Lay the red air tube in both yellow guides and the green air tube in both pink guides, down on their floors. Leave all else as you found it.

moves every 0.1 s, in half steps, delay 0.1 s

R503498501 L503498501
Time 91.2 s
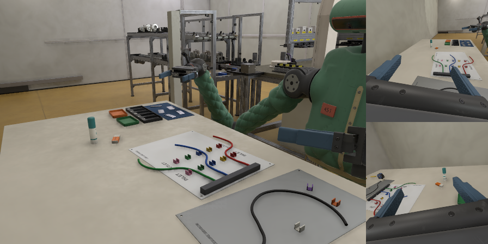C518 R484546541447507415415498553110e568643639 L545541357424507565564529571110e700591314

Re504486516
Re514468540
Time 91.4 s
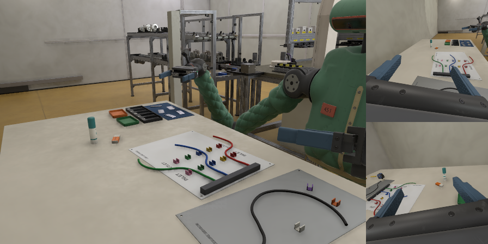C518 R484546541447507415415498553110e568643639 L545541357424507565564529571110e700591314

Re522452556 L503496501
R501498504e523448558
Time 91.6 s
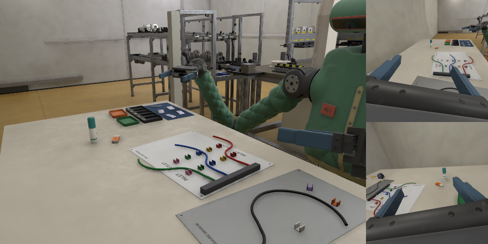C518 R484546541447507415415498553110e571638645 L545541357424507565564529571110e700591314

Re523446558 L501496502
Re521446552
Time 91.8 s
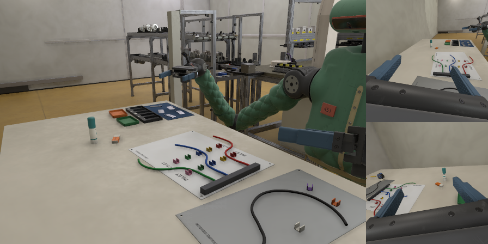C518 R484546542447507415415498553110e574632651 L545541358424507565564529571110e700591314

Re520444550
Re520442548
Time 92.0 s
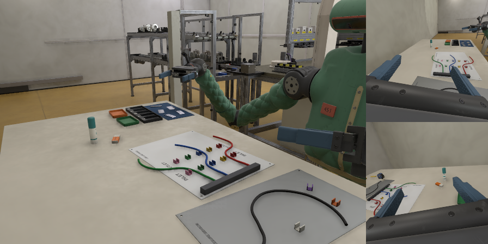C518 R484546542447507415415498553110e576627656 L545540358424507565564529571110e700591314

R502498499e518442544
Re514442540
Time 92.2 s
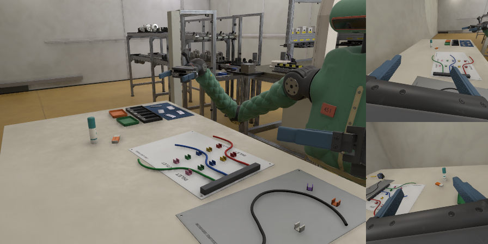C518 R484546542447507415415498553110e577624659 L545540358424507565564529571110e700591314

Re510456528
hold
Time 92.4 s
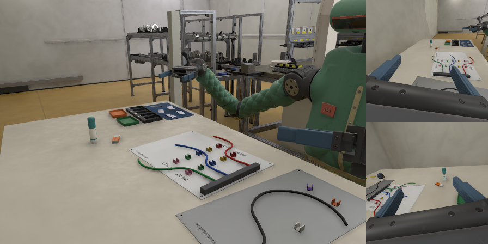C518 R484546541447507415415498553110e580617664 L545541358424507565564529571110e700591314

hold
hold
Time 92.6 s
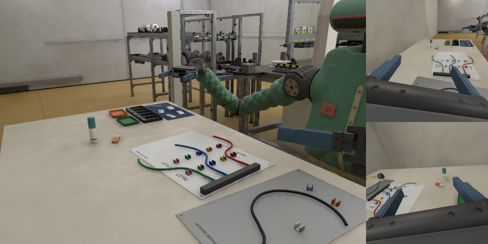C518 R484546541447507415415498553110e580616664 L545541358424507565564529571110e700591314

hold
hold
Le505486496
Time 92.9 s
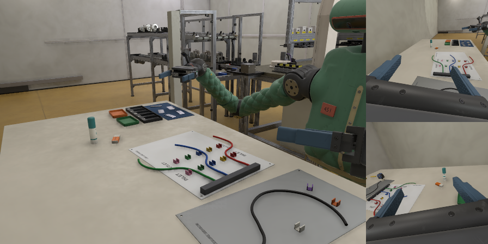C518 R484546541447507415415498553110e580616664 L545541358424507565564529571110e700591314

Le514466493
Le516460492
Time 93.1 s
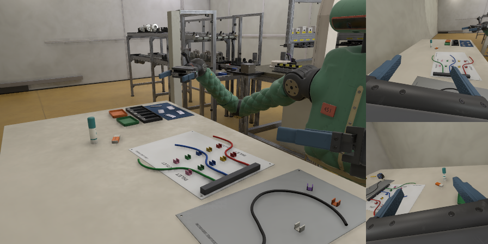C518 R484546541447507415415498553110e580616664 L545541358424507565564529571110e702587313

Le512462493
Le511464494
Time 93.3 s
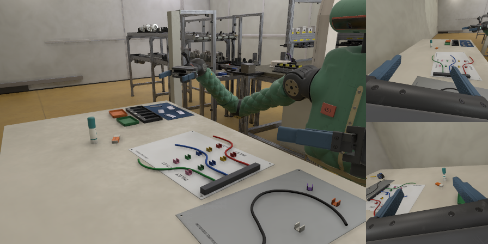C518 R484546541447507415415498553110e580616664 L545541358424507565564529571110e703583312

Le509464495
R503498501 Le507466495
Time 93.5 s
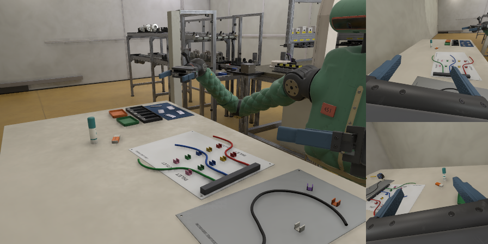C518 R484546541447507415415498553110e580616664 L545541358424507565564529571110e705578312

Le503472497
Le503472497
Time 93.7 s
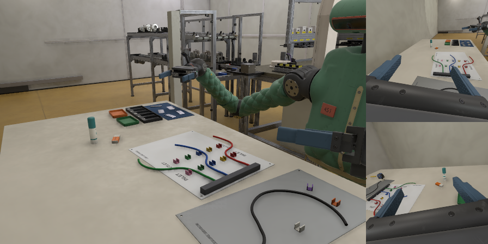C518 R484546541447507415415498553110e580616664 L545540358424507565564529571110e706575311

Le501476497
Le501474497
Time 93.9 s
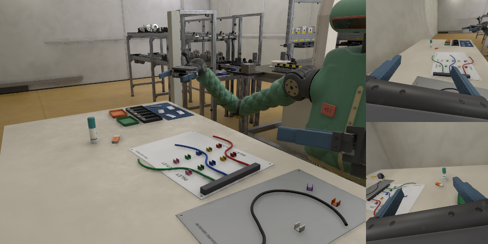C518 R484546541447507415415498553110e580616664 L545541358424507565564529571110e707571311

L503498501e499480498
Le499476498
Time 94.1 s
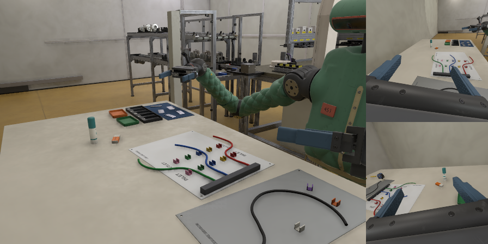C518 R484546541447507415415498553110e580616664 L545541358424507565564529571110e708570311

hold
Le499480498
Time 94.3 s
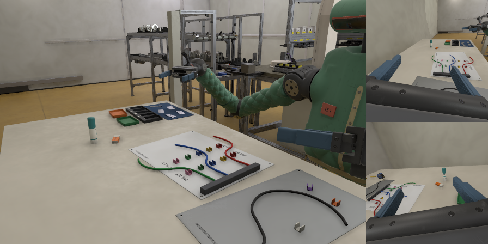C518 R484546541447507415415498553110e580616664 L545540358424507565563529571110e709566311

Le499480498
Le499478498
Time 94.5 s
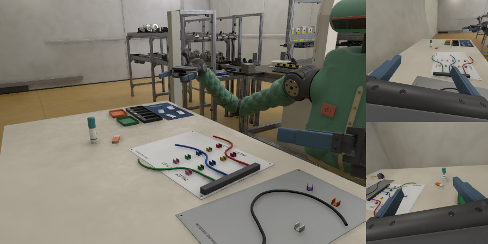C518 R484546541447507415415498553110e580616664 L545541358424507565564529571110e709564311

hold
Le499486498
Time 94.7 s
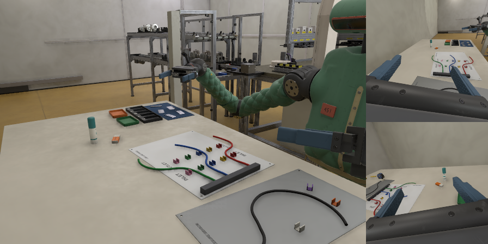C518 R484546541447507415415498553110e580617664 L545541358424507565564529571110e710562311

Le499482498
Le499482498
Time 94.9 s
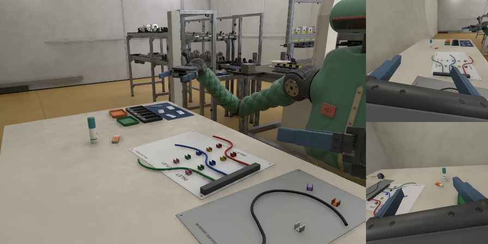C518 R484546541447507415415498553110e580616664 L545541358424507565564529571110e710560311

Le497484497
hold
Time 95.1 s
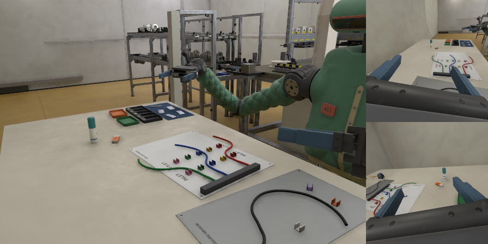C518 R484546541447507415415498553110e580616664 L545541358424507565564529571110e710558311

Re496498501 Le496486499
hold
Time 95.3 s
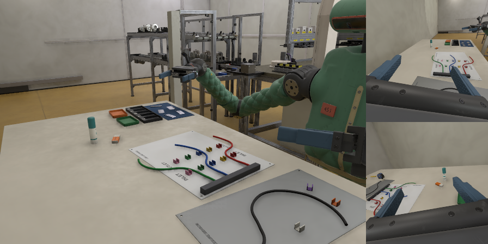C518 R484546541447507415415498553110e580616664 L545541358424507565564529571110e711557311

Re496494501 Le496486499
hold
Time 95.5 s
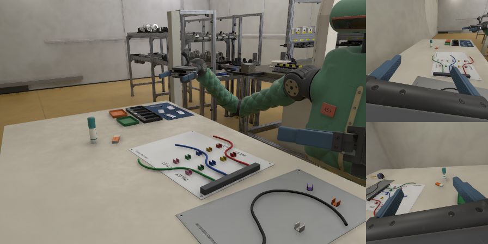C518 R484546541447507415415498553110e580617664 L545541358424507565564529571110e711556311

hold
hold
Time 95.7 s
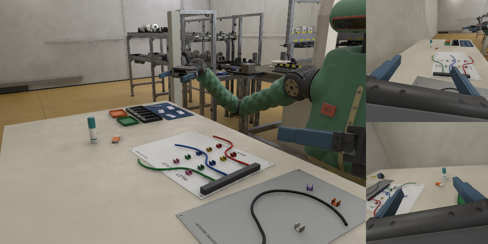C518 R484546541447507415415498553110e580616664 L545541358424507565564529571110e711555311

hold
R516498473512498493500
R532500446527496486489
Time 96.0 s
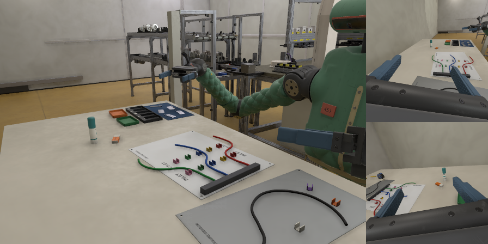C518 R484546541447507415415498553110e579614665 L545541358424507565564529571110e711555311

R543502429534494483500
R546508428534492481477
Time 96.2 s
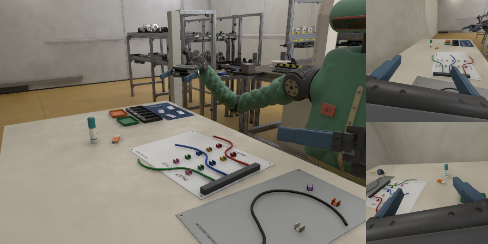C518 R488546534450520416414497551099e573600669 L545541358424507565564529571110e711555311

R550512427534492481500
R551514429534490481483
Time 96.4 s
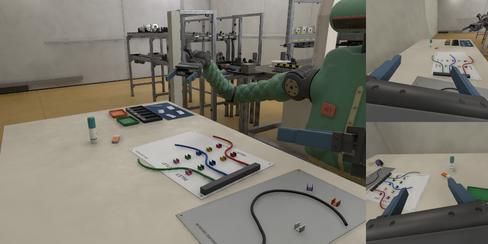C518 R493548526454533418412497548083e567584671 L545541358424507565564529571110e711555311

R550516433530488483500
R548516438526490484500
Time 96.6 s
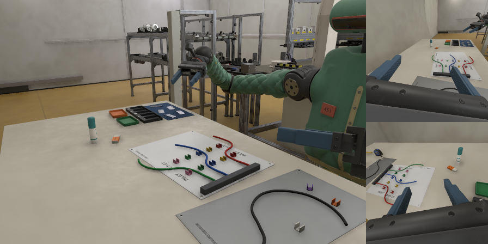C518 R496549521458543420411497546066e565574671 L545541358424507565564529571110e711555311

R547520441525488487481
R549524440525486487500
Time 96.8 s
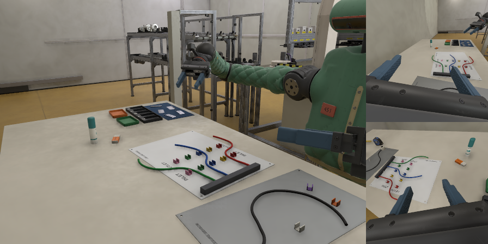C518 R501551514463553423409498542066e561556671 L545541358424507565564529571110e711555311

R552526437525486487480
R557532433525484487500
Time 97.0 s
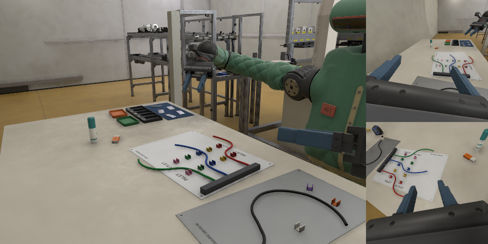C518 R506554508470561427407499537047e558538667 L545541358424507565564529571110e711555311

R561538427527480486491e452334407
R565544426526478489500
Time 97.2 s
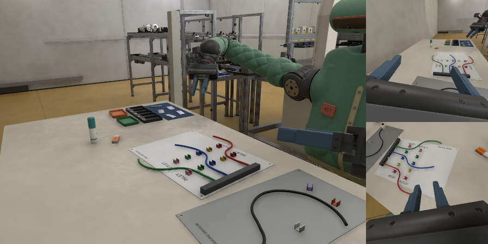C518 R513558499478571433405500531019e552511656 L545541358424507565564529571110e711555311

R567548425524476491500
R567554427523474494500
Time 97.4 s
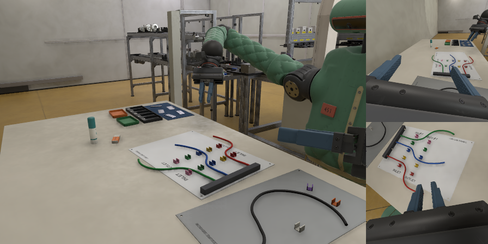C518 R518562492485576437403501525018e550503650 L545541357424507565564529571110e711555311

R566558429521472494500
R562564435518472498500e434438371
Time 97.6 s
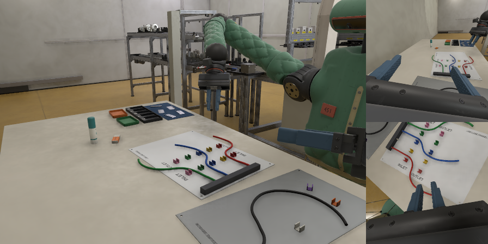C518 R525568484492582443401502517018e544491637 L545541357424507565564529571110e711555311

R554564444515474501500e437458374
R544560457513476502500
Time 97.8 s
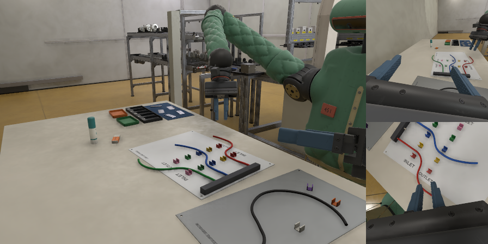C518 R533577476499587450400502505018e535481618 L545541357424507565564529571110e711555311

R533554467510480503500
R519534482505488502500
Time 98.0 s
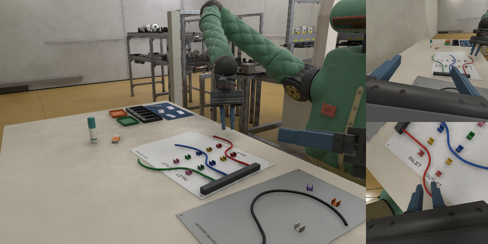C518 R537583471503589455400501496018e531478608 L545541357424507565564529571110e711555311

hold
hold
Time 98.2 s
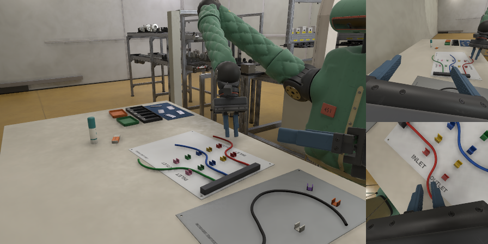C518 R538587469503590457400500493018e530478605 L545541357424507565564529571110e711555311

hold
hold
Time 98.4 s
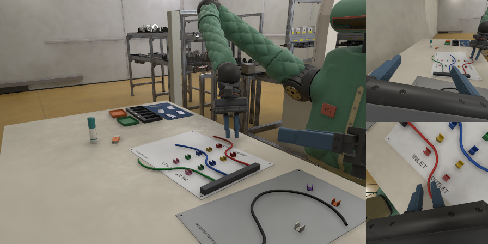C518 R538586469503590456400500493018e530478605 L545541357424507565564529571110e711555311

hold
hold
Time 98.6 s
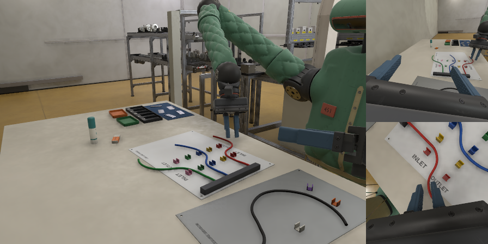C518 R538586469503590456400500493018e530478605 L545541357424507565564529571110e711555311

R501496504
L501496504
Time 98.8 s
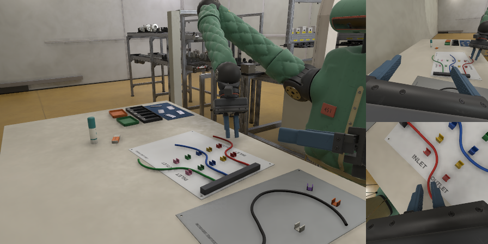C518 R538586469503590456400500493018e530478605 L545541357424507565564529571110e711555311

hold
hold
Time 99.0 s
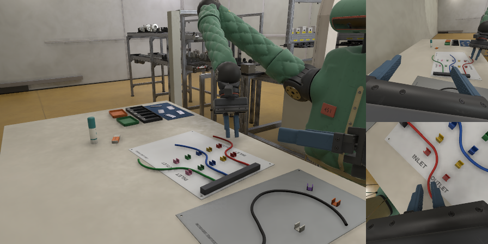C518 R538586469503590456400500493018e530478605 L545541357424507565564529571110e711555311

R501512502
R499524503e476522487
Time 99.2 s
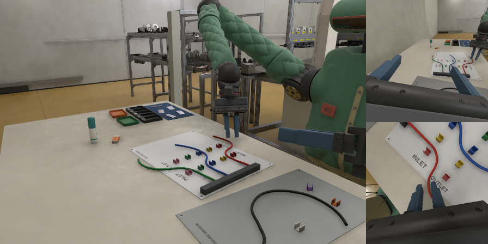C518 R538586469503590456400500493018e530478605 L545541357424507565564529571110e711555311

R499526503500502500500e470534494
R499518504e471536498
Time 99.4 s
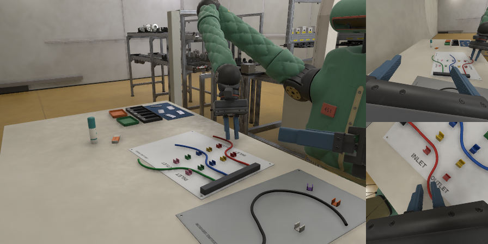C518 R538589469503590456400500493018e529479604 L545541357424507565564529571110e711555311

R501510504e481520494
R501506504e488510491
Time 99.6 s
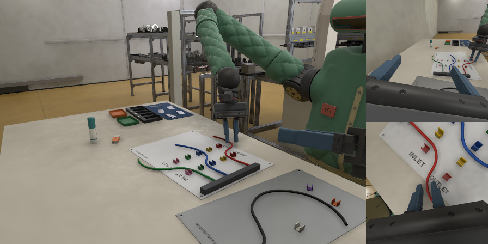C518 R538591470503590456400501494018e526483605 L545541357424507565564529571110e711555311

hold
R503500501
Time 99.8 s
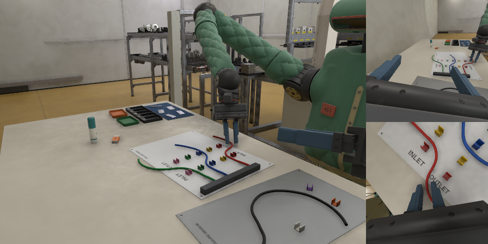C518 R538592470503590456400500494018e526483605 L545541357424507565564529571110e711555311

R501498502500500500482
hold
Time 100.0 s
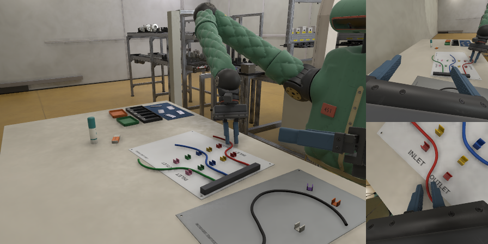C518 R538592470503590456400500494018e526483605 L545541357424507565564529571110e711555311

hold
hold
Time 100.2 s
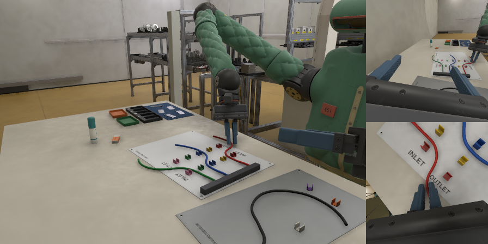C518 R538592470503590456400500494004e526483605 L545541357424507565564529571110e711555311

hold
hold
R497476497500490500500
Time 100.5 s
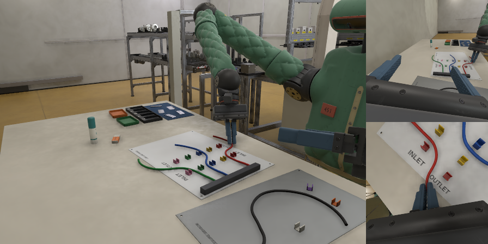C518 R538592470503590456400500494004e526483605 L545541357424507565564529571110e711555311

R494452494500478500500
R488432491498470501500
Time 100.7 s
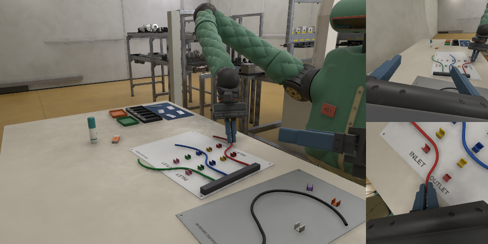C518 R537588469506590457401500487004e526485607 L545541357424507565564529571110e711555311

R488426490498466501500
R481430483500464500500
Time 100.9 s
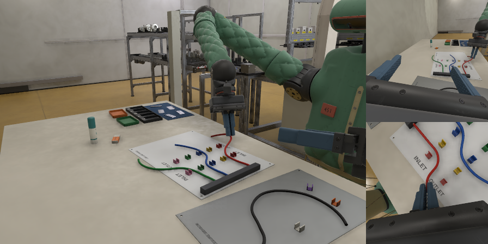C518 R536580468511590457403500475004e525488610 L545541357424507565564529571110e711555311

R474442475499464498500e469534484
R463462467499464498500e459538468
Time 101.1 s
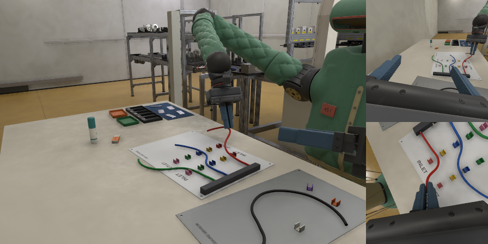C518 R533574465516590459407500462004e523490609 L545541357424507565564529571110e711555311

R458482466500468500500e459532457
R473494478500480500500e471520468
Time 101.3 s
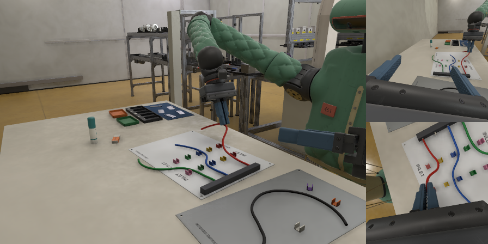C518 R529572461521590462412500452004e519494605 L545541357424507565564529571110e711555311

R491496493e487508481
hold
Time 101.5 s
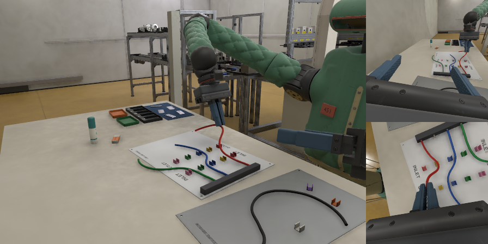C518 R527572460523590463414501449004e518494604 L545541357424507565564529571110e711555311

hold
L501496502
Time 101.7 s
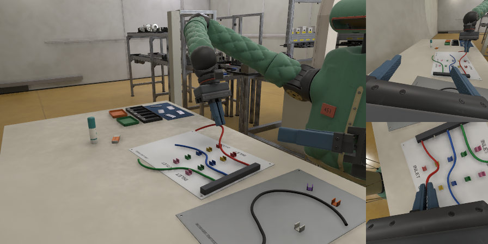C518 R528572460523590462414500449004e518494604 L545540357424507565564529571110e711555311

hold
R499504503
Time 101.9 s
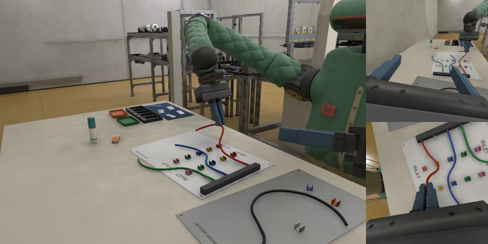C518 R527572460523590462414500449004e518494604 L545541357424507565564529571110e711555311

R499516503
R505534507501500497500
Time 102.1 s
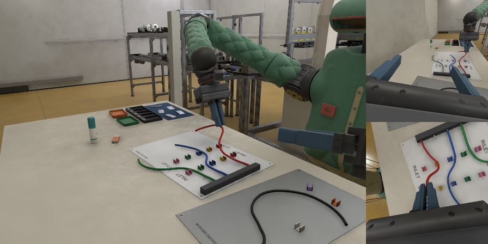C518 R527573460523590462414500449004e518495604 L545541357424507565564529571110e711555311

R519554517505500490500
R525564523507500485500
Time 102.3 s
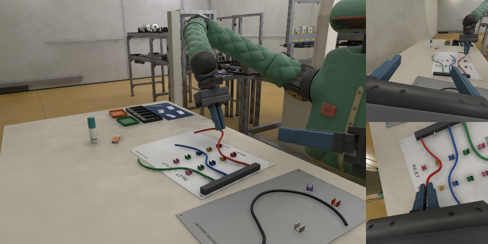C518 R529579461525590464414504449004e517496603 L545541357424507565564529571110e711555311

R522560520509498484500e472538482
R514544516508494487500
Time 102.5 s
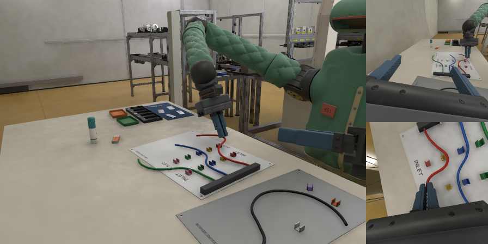C518 R531584463529589466414509449004e516498603 L545541357424507565564529571110e711555311

R507522514505488492500
R492504513504478499500
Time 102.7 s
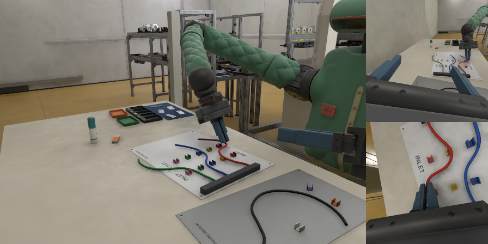C518 R532589464534589469416514447004e513502602 L545541357424507565564529571110e711555311

R471494513502470506500 L503496503
R451494507502466510500
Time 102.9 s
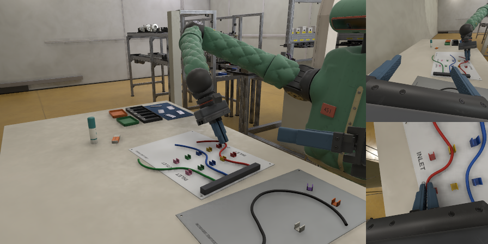C518 R529588465537590475423514437004e512504601 L545541357424507565564529571110e711555311

R442494499498464511500
R440496492496464512500e488490460
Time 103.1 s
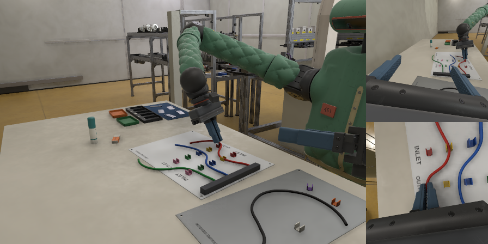C518 R523588465536591479431511428004e511504599 L545541357424507565564529571110e711555311

R445498490493464511500e490488459
R462496490495472508500
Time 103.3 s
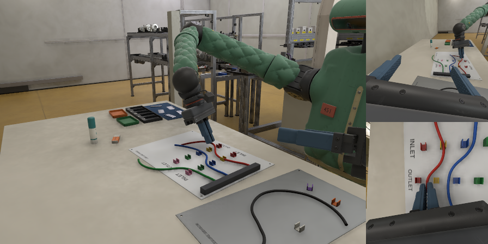C518 R517588464535592482441507420004e510502595 L545541357424507565564529571110e711555311

R482498496495484504500
hold
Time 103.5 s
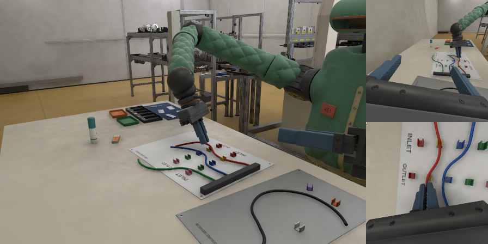C518 R515588463535592483446504416004e510503594 L545541357424507565564529571110e711555311

hold
hold
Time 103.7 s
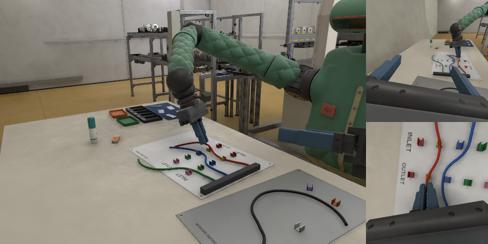C518 R515588463535592482447504415004e510503594 L545541357424507565564529571110e711555311

hold
R501506502498500501500
R499514504496500501500
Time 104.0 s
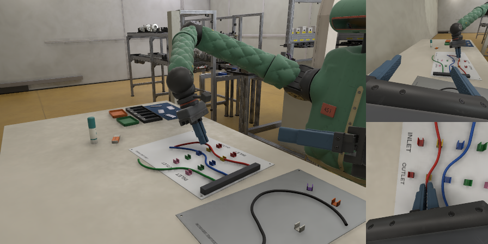C518 R515588463535592482447504415004e509503594 L545541357424507565564529571110e711555311

R499518504
R501516504
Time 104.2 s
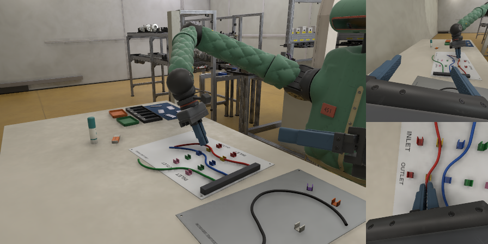C518 R514590463534592481447503415004e509504595 L545541357424507565564529571110e711555311

hold
R501502502
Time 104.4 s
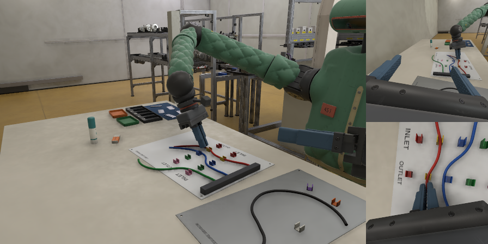C518 R515592463534592481447502415004e509505594 L545541357424507565564529571110e711555311

R501498502
R501498502499500498500
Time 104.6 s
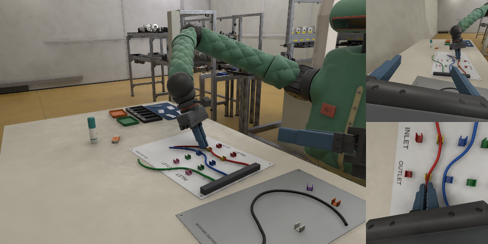C518 R514592463534592481447502415004e509505594 L545541357424507565564529571110e711555311

hold
hold
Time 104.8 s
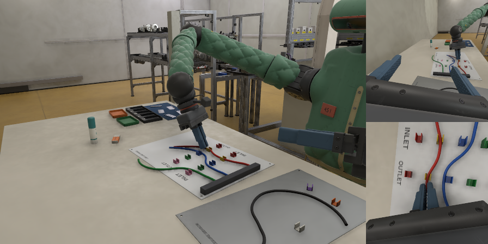C518 R514592463535592481447503415004e509505595 L545541357424507565564529571110e711555311

R501498504500500500514 L488498526485506501500
R502494506 L475502547469514503495
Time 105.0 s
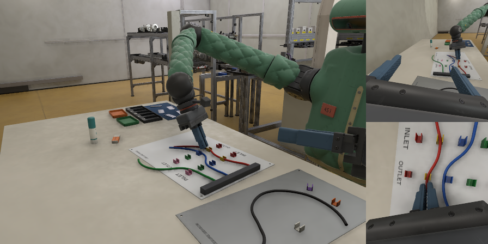C518 R514592463535592481447503415004e509505595 L545541358424507565564530571110e710555311

R495470515 L466504559463518505500
R489440529 L467508556463518505487
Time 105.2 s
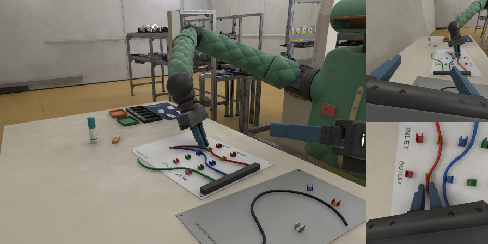C518 R515592464535592481447503415018e509505595 L542541362427513567566537565107e706554310

R484424550e522496549 L473508554465520504500e426482489
R480422569500500500517 L474510556465520504490
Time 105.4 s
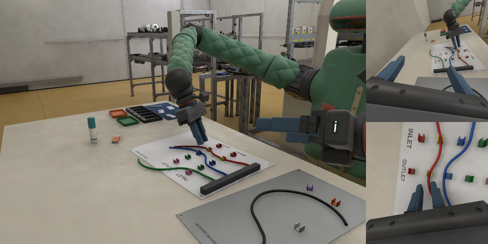C518 R513587466535592481447503415018e511503598 L539542367431521570570546555094e699553309

R472430582 L471514555464522507500
R467434586500500500515 L470516553464522507490
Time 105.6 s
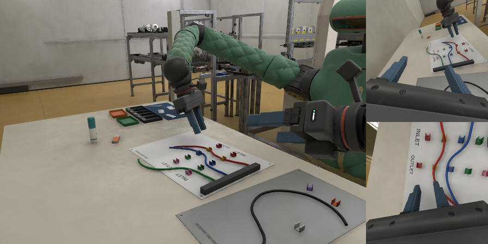C518 R510577475535592481447502415035e516503610 L535544374437530572573555541084e689550308

R466442589 L471518549466522506500
R467446591e531522568 L473518548468522505490
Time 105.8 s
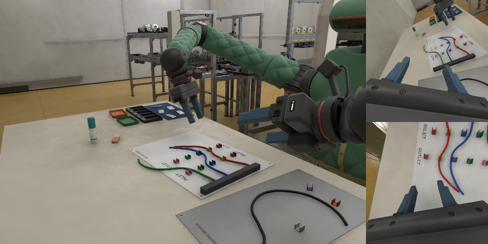C518 R507570483535592480447502416050e521504618 L532546379442538572574561527074e682549308

R468448594e530528566 L473520548467522508500
R468454594e530526559 L475520547467522508490
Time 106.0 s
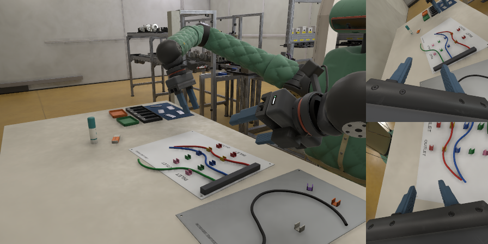C518 R503565493535592480446502416050e524507626 L529549384447545572575565514064e675547308

R467456597e531526557 L475520547467524508500
R469466590e526526548 L475520543469524509491e425480510
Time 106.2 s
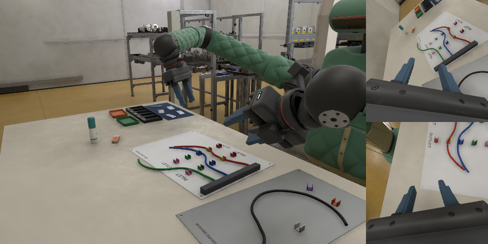C518 R500560503535592480446502416050e529510633 L526551389452552570573568500054e667545309

R480480556 L476520540469524509500
L476524540469524509490
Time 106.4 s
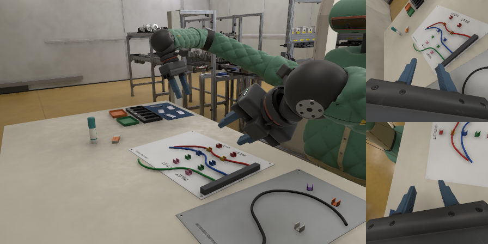C518 R496557512535592480446502416050e531513637 L523553393456558568570570486045e661543310

L476526539470524511500
L476524534470524511491
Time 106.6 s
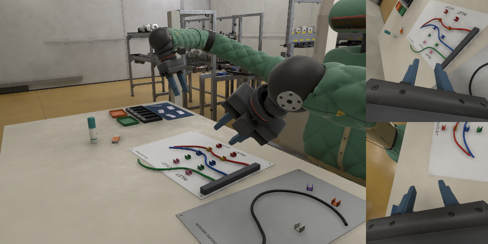C518 R496557513535592480447502416050e531512637 L520556398460565565566569472035e654542311

L475522532470524511500
L474522535468526512493e429480521
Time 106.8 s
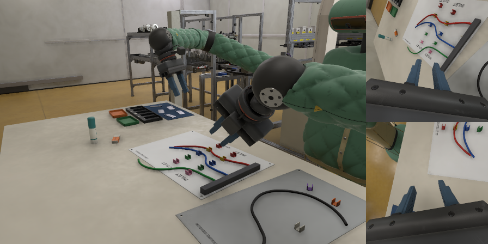C518 R496557512535592481447503416050e531512637 L517559401463570561560568459026e648540312

R503496501 L474524533469526513500
R503496501 L474524533469524513500
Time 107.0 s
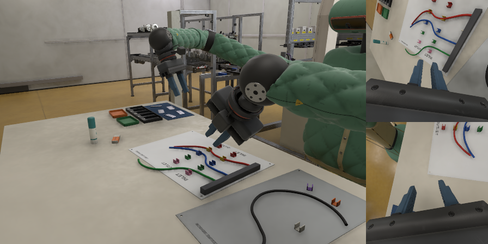C518 R496557512535592481447503415050e531513637 L514562405466575557553565446019e642538314

L475524530471524513500
L475524530471524513500
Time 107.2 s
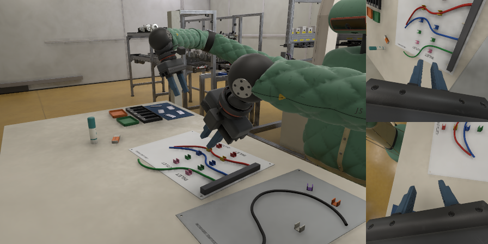C518 R496557513535592481447503415050e531513637 L511565408467579551545561435019e636536316

L475524530471524515500
L475522530471524515500
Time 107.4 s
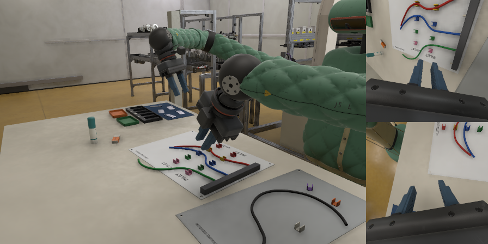C518 R496557513535592481447503415050e531513637 L508568411468583545536555425019e631535319

L477522530471522515500e447482525
L477524532472522516500
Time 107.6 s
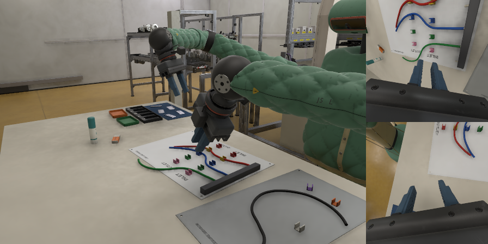C518 R496557513535592481447503415050e531513637 L506570415467586540526549417019e626533321

L479524531470524517500
L481526530470524517500
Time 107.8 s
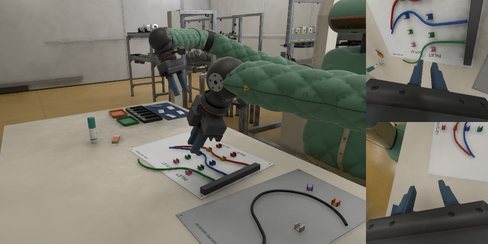C518 R496557513535592481447503415050e531512637 L503572417465587535519543412019e624532322

L483526530470524517500
L484526527472522516500
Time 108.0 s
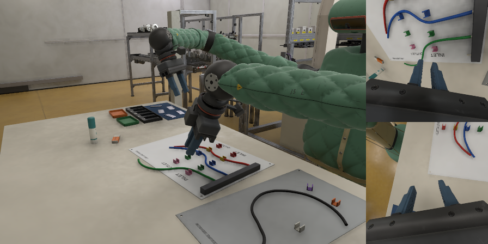C518 R496557513535592481447503415050e531512637 L501575420463588529508534406019e619531325

L486528526472522516500
L487528524473522518500e464492524
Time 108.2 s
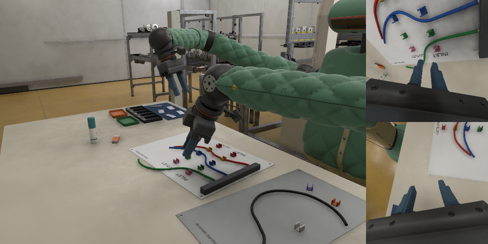C518 R496557513535592481447503415050e531512637 L499578423460589523498524403019e616530327

L489530523471522519500
L490528520473520518500
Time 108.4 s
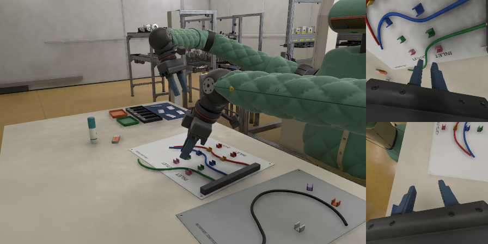C518 R496557513535592481447503415050e531512637 L497582426456588517490514402019e613529329

L496518512483512512500
L499504504
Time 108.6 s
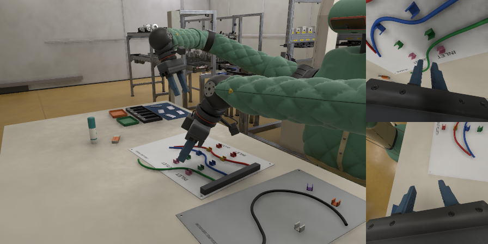C518 R496557513535592481447503415050e531512637 L496586429451586511480501402019e609528331

hold
hold
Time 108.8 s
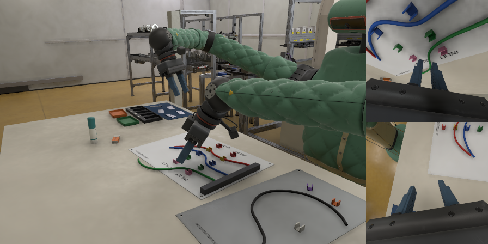C518 R496557513535592481447503415050e531512637 L496586429450586510480500402019e609528331

L504498499
hold
R504496499
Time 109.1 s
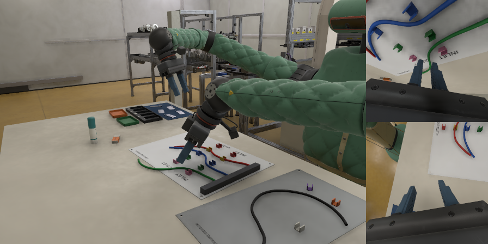C518 R496557513535592481447503415050e531512637 L496586429450586510480500402019e609528331

R505496496 L506496498
hold
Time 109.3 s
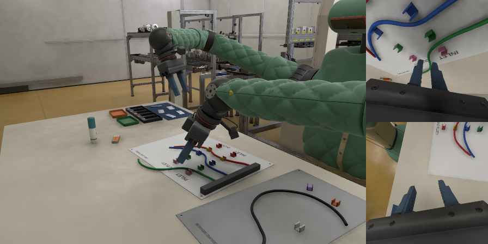C518 R496557513535592481447503416050e531512637 L496586429450586510480500402019e609528331

hold
hold
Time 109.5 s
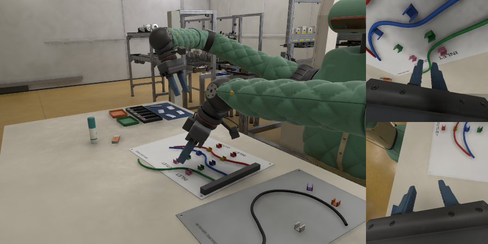C518 R496557512535592481447503415050e531512637 L496586429450586510480500402019e610528331

L500510500500502500500
L498524501
L500526500500502500500
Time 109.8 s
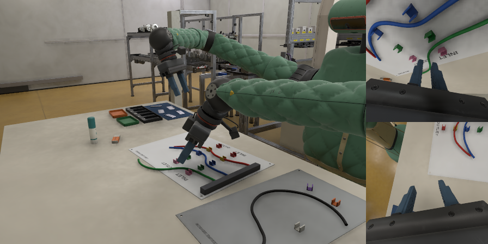C518 R496557512535592481447503415050e531512637 L496588429450586511479500402019e609529331

L502518499
L502510499
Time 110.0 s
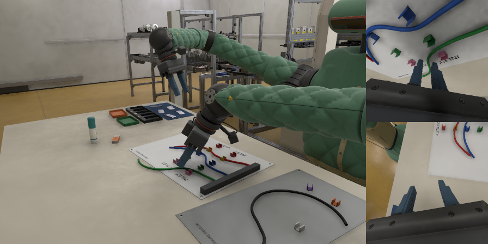C518 R496557512535592481447503415050e531512637 L496590429450586511478500402019e609531331

L502504499
hold
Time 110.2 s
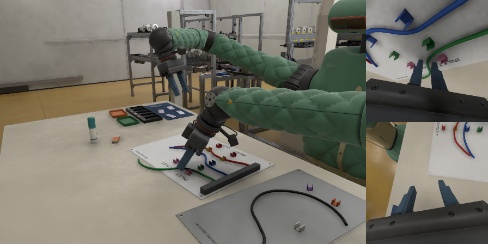C518 R496557512535592481447503415050e531512637 L496591429450586511478500402019e609531331

L502498499
L502498499500500500481
hold
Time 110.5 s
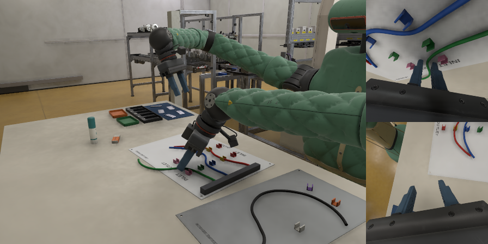C518 R496557512535592481447503415050e531512637 L496592429450586511478500402019e608531331

hold
hold
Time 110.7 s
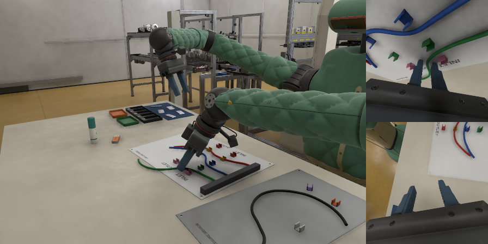C518 R496557512535592481447503415050e531512637 L496592429450586511478500402005e608531331

hold
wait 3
L504490501501516502500
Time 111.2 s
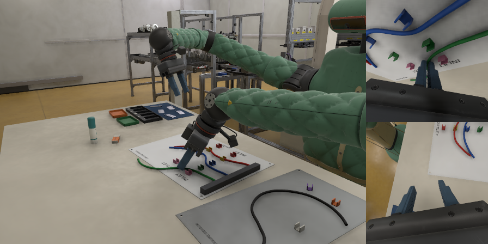C518 R496557512535592481447503415050e531512637 L496592429450586511478500402005e608531331

L504482501501532504500e513512489
R504496499 L506478498501538504500e515512488
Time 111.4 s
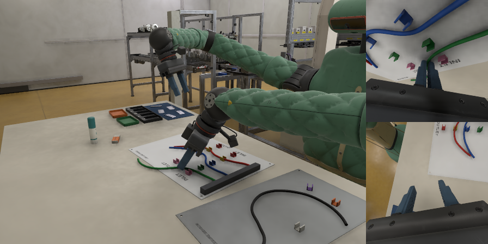C518 R496557512535592481447503415050e531512637 L496591429450586513475500403005e609532330

L504478501501538504500e511514490
L505480502503540503500
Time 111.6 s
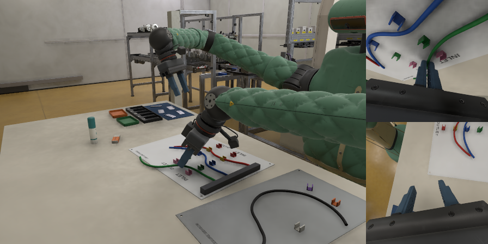C518 R496557512535592481447503415050e531512637 L496589429452585522458499409005e612533328

L505482502503538503500
L504484501503538503500
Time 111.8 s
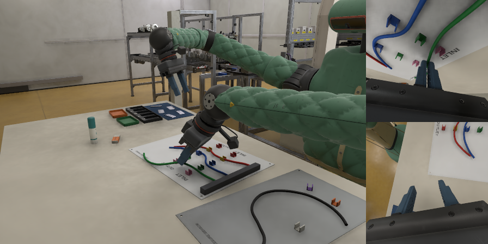C518 R496557512535592481447503416050e531512637 L496587429454584529446500416005e614535327

L506484500503538503500
L506486500503540503500
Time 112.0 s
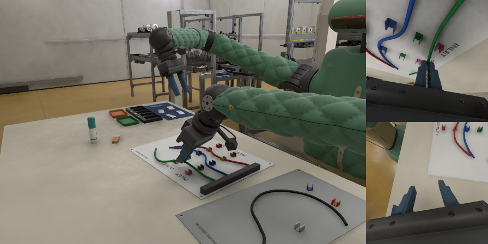C518 R496557512535592481447503415050e531512637 L496586429458583536435500424005e614538326

L506486500503538503500e492530501
L506490500503538503500e490532502
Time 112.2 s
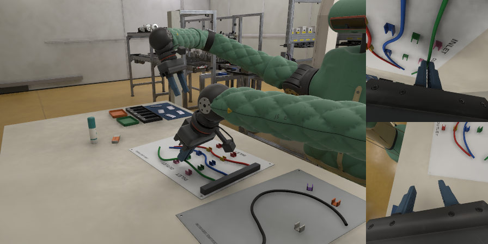C518 R496557512535592481447503415050e531512637 L497585429463582543425500434005e615540325

L506492498503538501500e483532506
L506496500503540501500e481536507
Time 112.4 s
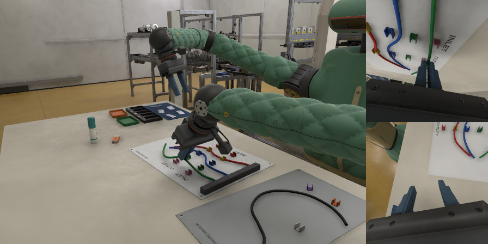C518 R496557512535592481447503415050e531512637 L497584429468582548416500445004e614543325

L504496501503536501500
L504496501501524502500
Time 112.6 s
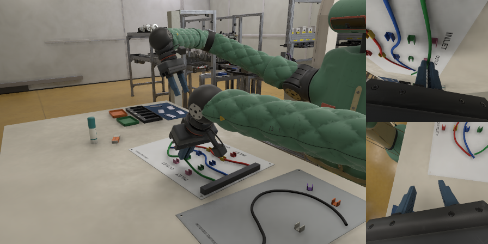C518 R496557512535592481447503415050e531512637 L498584430475581553410500457004e613546326

hold
hold
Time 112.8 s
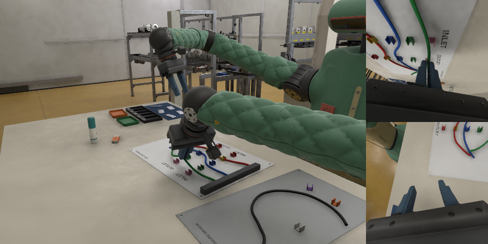C518 R496557512535592481447503415050e531512637 L498584429478581555407500463004e612547326

L502496499
hold
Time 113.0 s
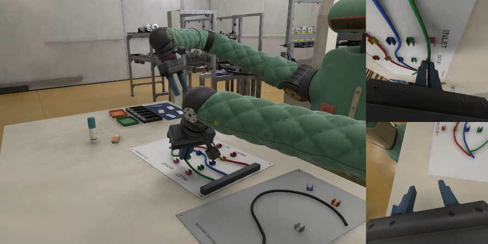C518 R496557512535592481447503415050e531512637 L498584430478581554407500464004e612547326

hold
L502496499
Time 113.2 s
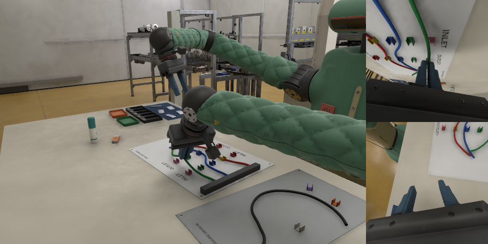C518 R496557512535592481447503415050e531512637 L498584430478581554407500464004e612547326

hold
L502496499
hold
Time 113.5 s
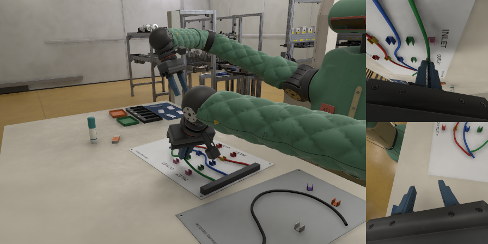C518 R496557512535592481447503415050e531512637 L497584430478581554407500464004e612547326

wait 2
L502506499492498496500
L502514499485498493500
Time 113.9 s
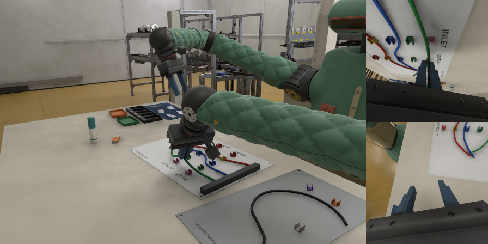C518 R496557512535592481447503415050e531512637 L497584429479582553407500463004e611546327

L501514502485512495500
L502514499493528498500
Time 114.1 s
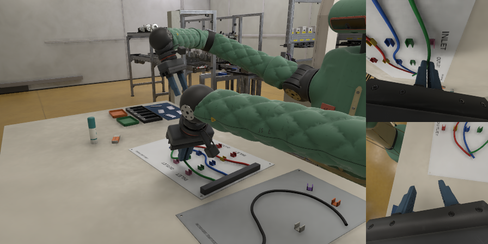C518 R496557512535592481447503415050e531512637 L497586430481585549407500464004e610545327

L502518499500528500500e477522513
L504522501502518499500e484524508
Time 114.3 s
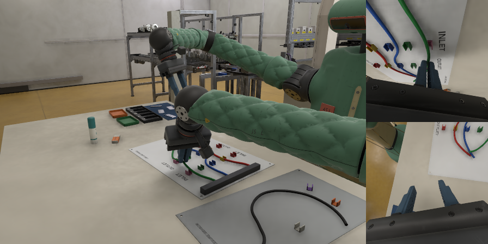C518 R496557512535592481447503415050e531512637 L497588430488586550403500476004e607547329

L503518501500508500500e488518507
L503514503
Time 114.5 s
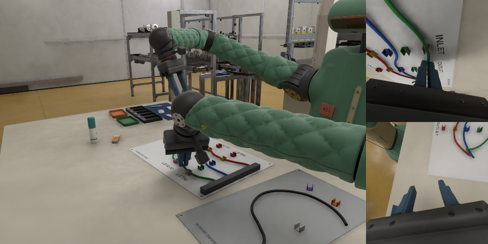C518 R496557512535592481447503415050e531512637 L497590430490586550402500479004e607547329

L503508501
hold
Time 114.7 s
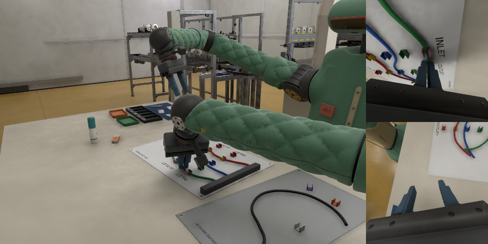C518 R496557512535592481447503415050e531512637 L497592430490586550402500480004e606548330

L504498499
hold
L502498499
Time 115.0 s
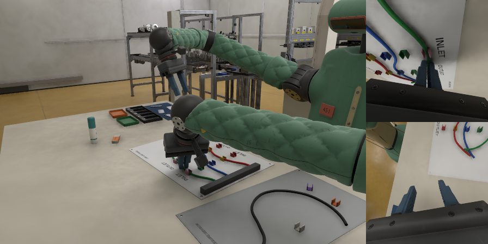C518 R496557512535592481447503415050e531512637 L497592430490586550402500480004e606548329

hold
L502498499501500502514
hold
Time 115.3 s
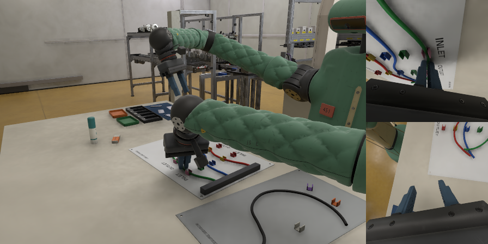C518 R496557512535592481447503415050e531512637 L497592430489586550402500480004e606549329

L504496499500500500500
hold
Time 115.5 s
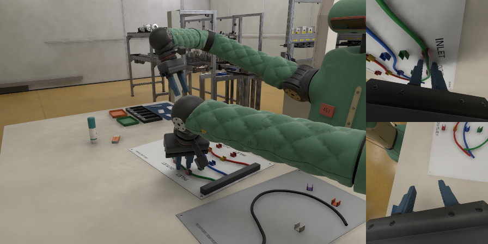C518 R496557512535592481447503415050e531512637 L497592430489586550402500480018e606549329

L506478500
L513448502
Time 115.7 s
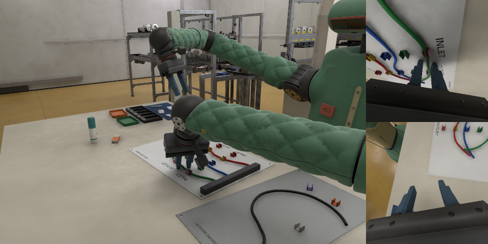C518 R496557512535592481447503415050e531512637 L498591430490586550402500480018e606548329

L529418502500500500531e509468497
L548406504e517458494
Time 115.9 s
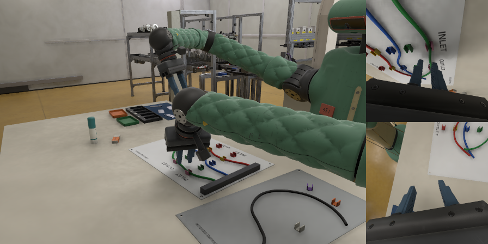C518 R496557512535592481447503415050e531512637 L500583431490586550402500480040e608545329

L565410504e529458487
L581420507
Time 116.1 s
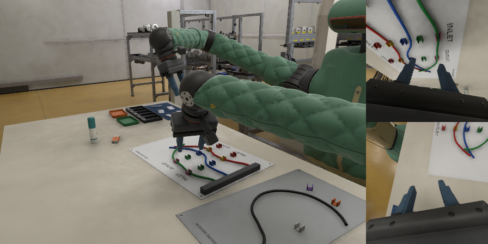C518 R496557512535592481447503415050e531512637 L506574431489586550402500479049e612539327

L570444505
L535476502
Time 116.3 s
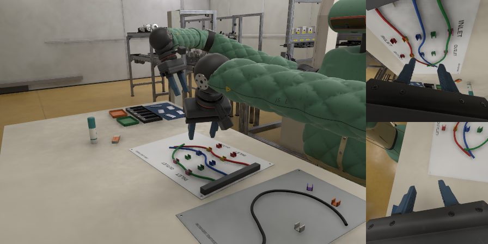C518 R497557512535592481447502416050e531512637 L514567432489586550402500479049e617537325

L509494501
R500498500
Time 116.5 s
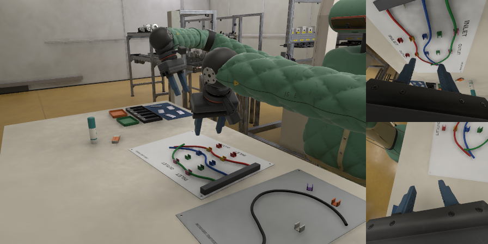C518 R496557512535592481447503416050e531512637 L515567432490586550402500479049e617537325

hold
hold
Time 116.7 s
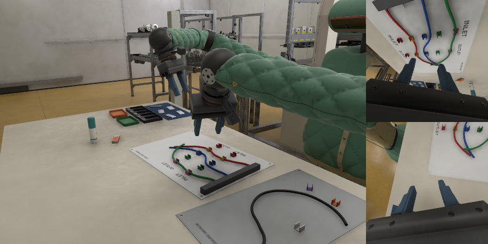C518 R496557512535592481447503415050e531512637 L515567432490586550402500480049e617537325

hold
R504496499
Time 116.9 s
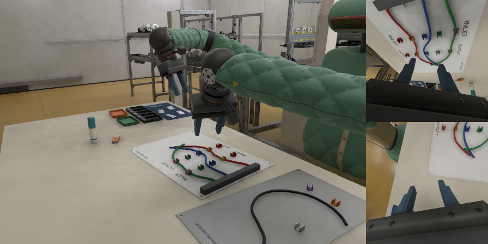C518 R496557512535592481447503415050e531512637 L515567432490586550402500480049e617537325

L502498499
hold
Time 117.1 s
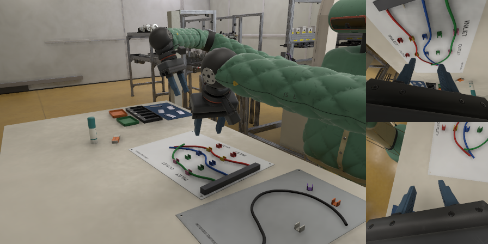C518 R496557512535592481447503415050e531512637 L515567432490586550402500480049e617537325

hold
hold
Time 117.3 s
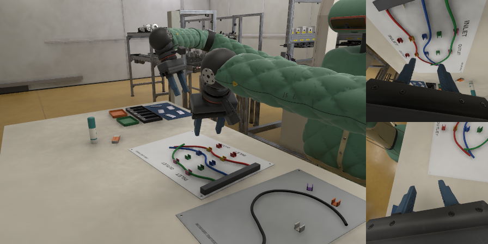C518 R496557512535592481447503415050e531512637 L515567432490586550402500480049e617537325

hold
hold
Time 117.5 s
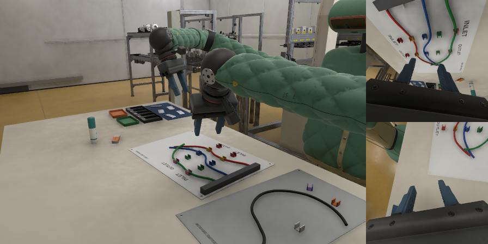C518 R496557512535592481447503415050e531512637 L515567432490586550402500480049e617537325

hold
hold
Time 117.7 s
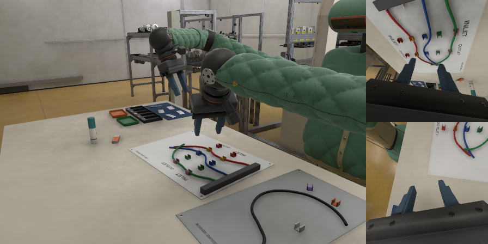C518 R496557512535592481447503415050e531512637 L515567432490586550402500480049e617537325

done
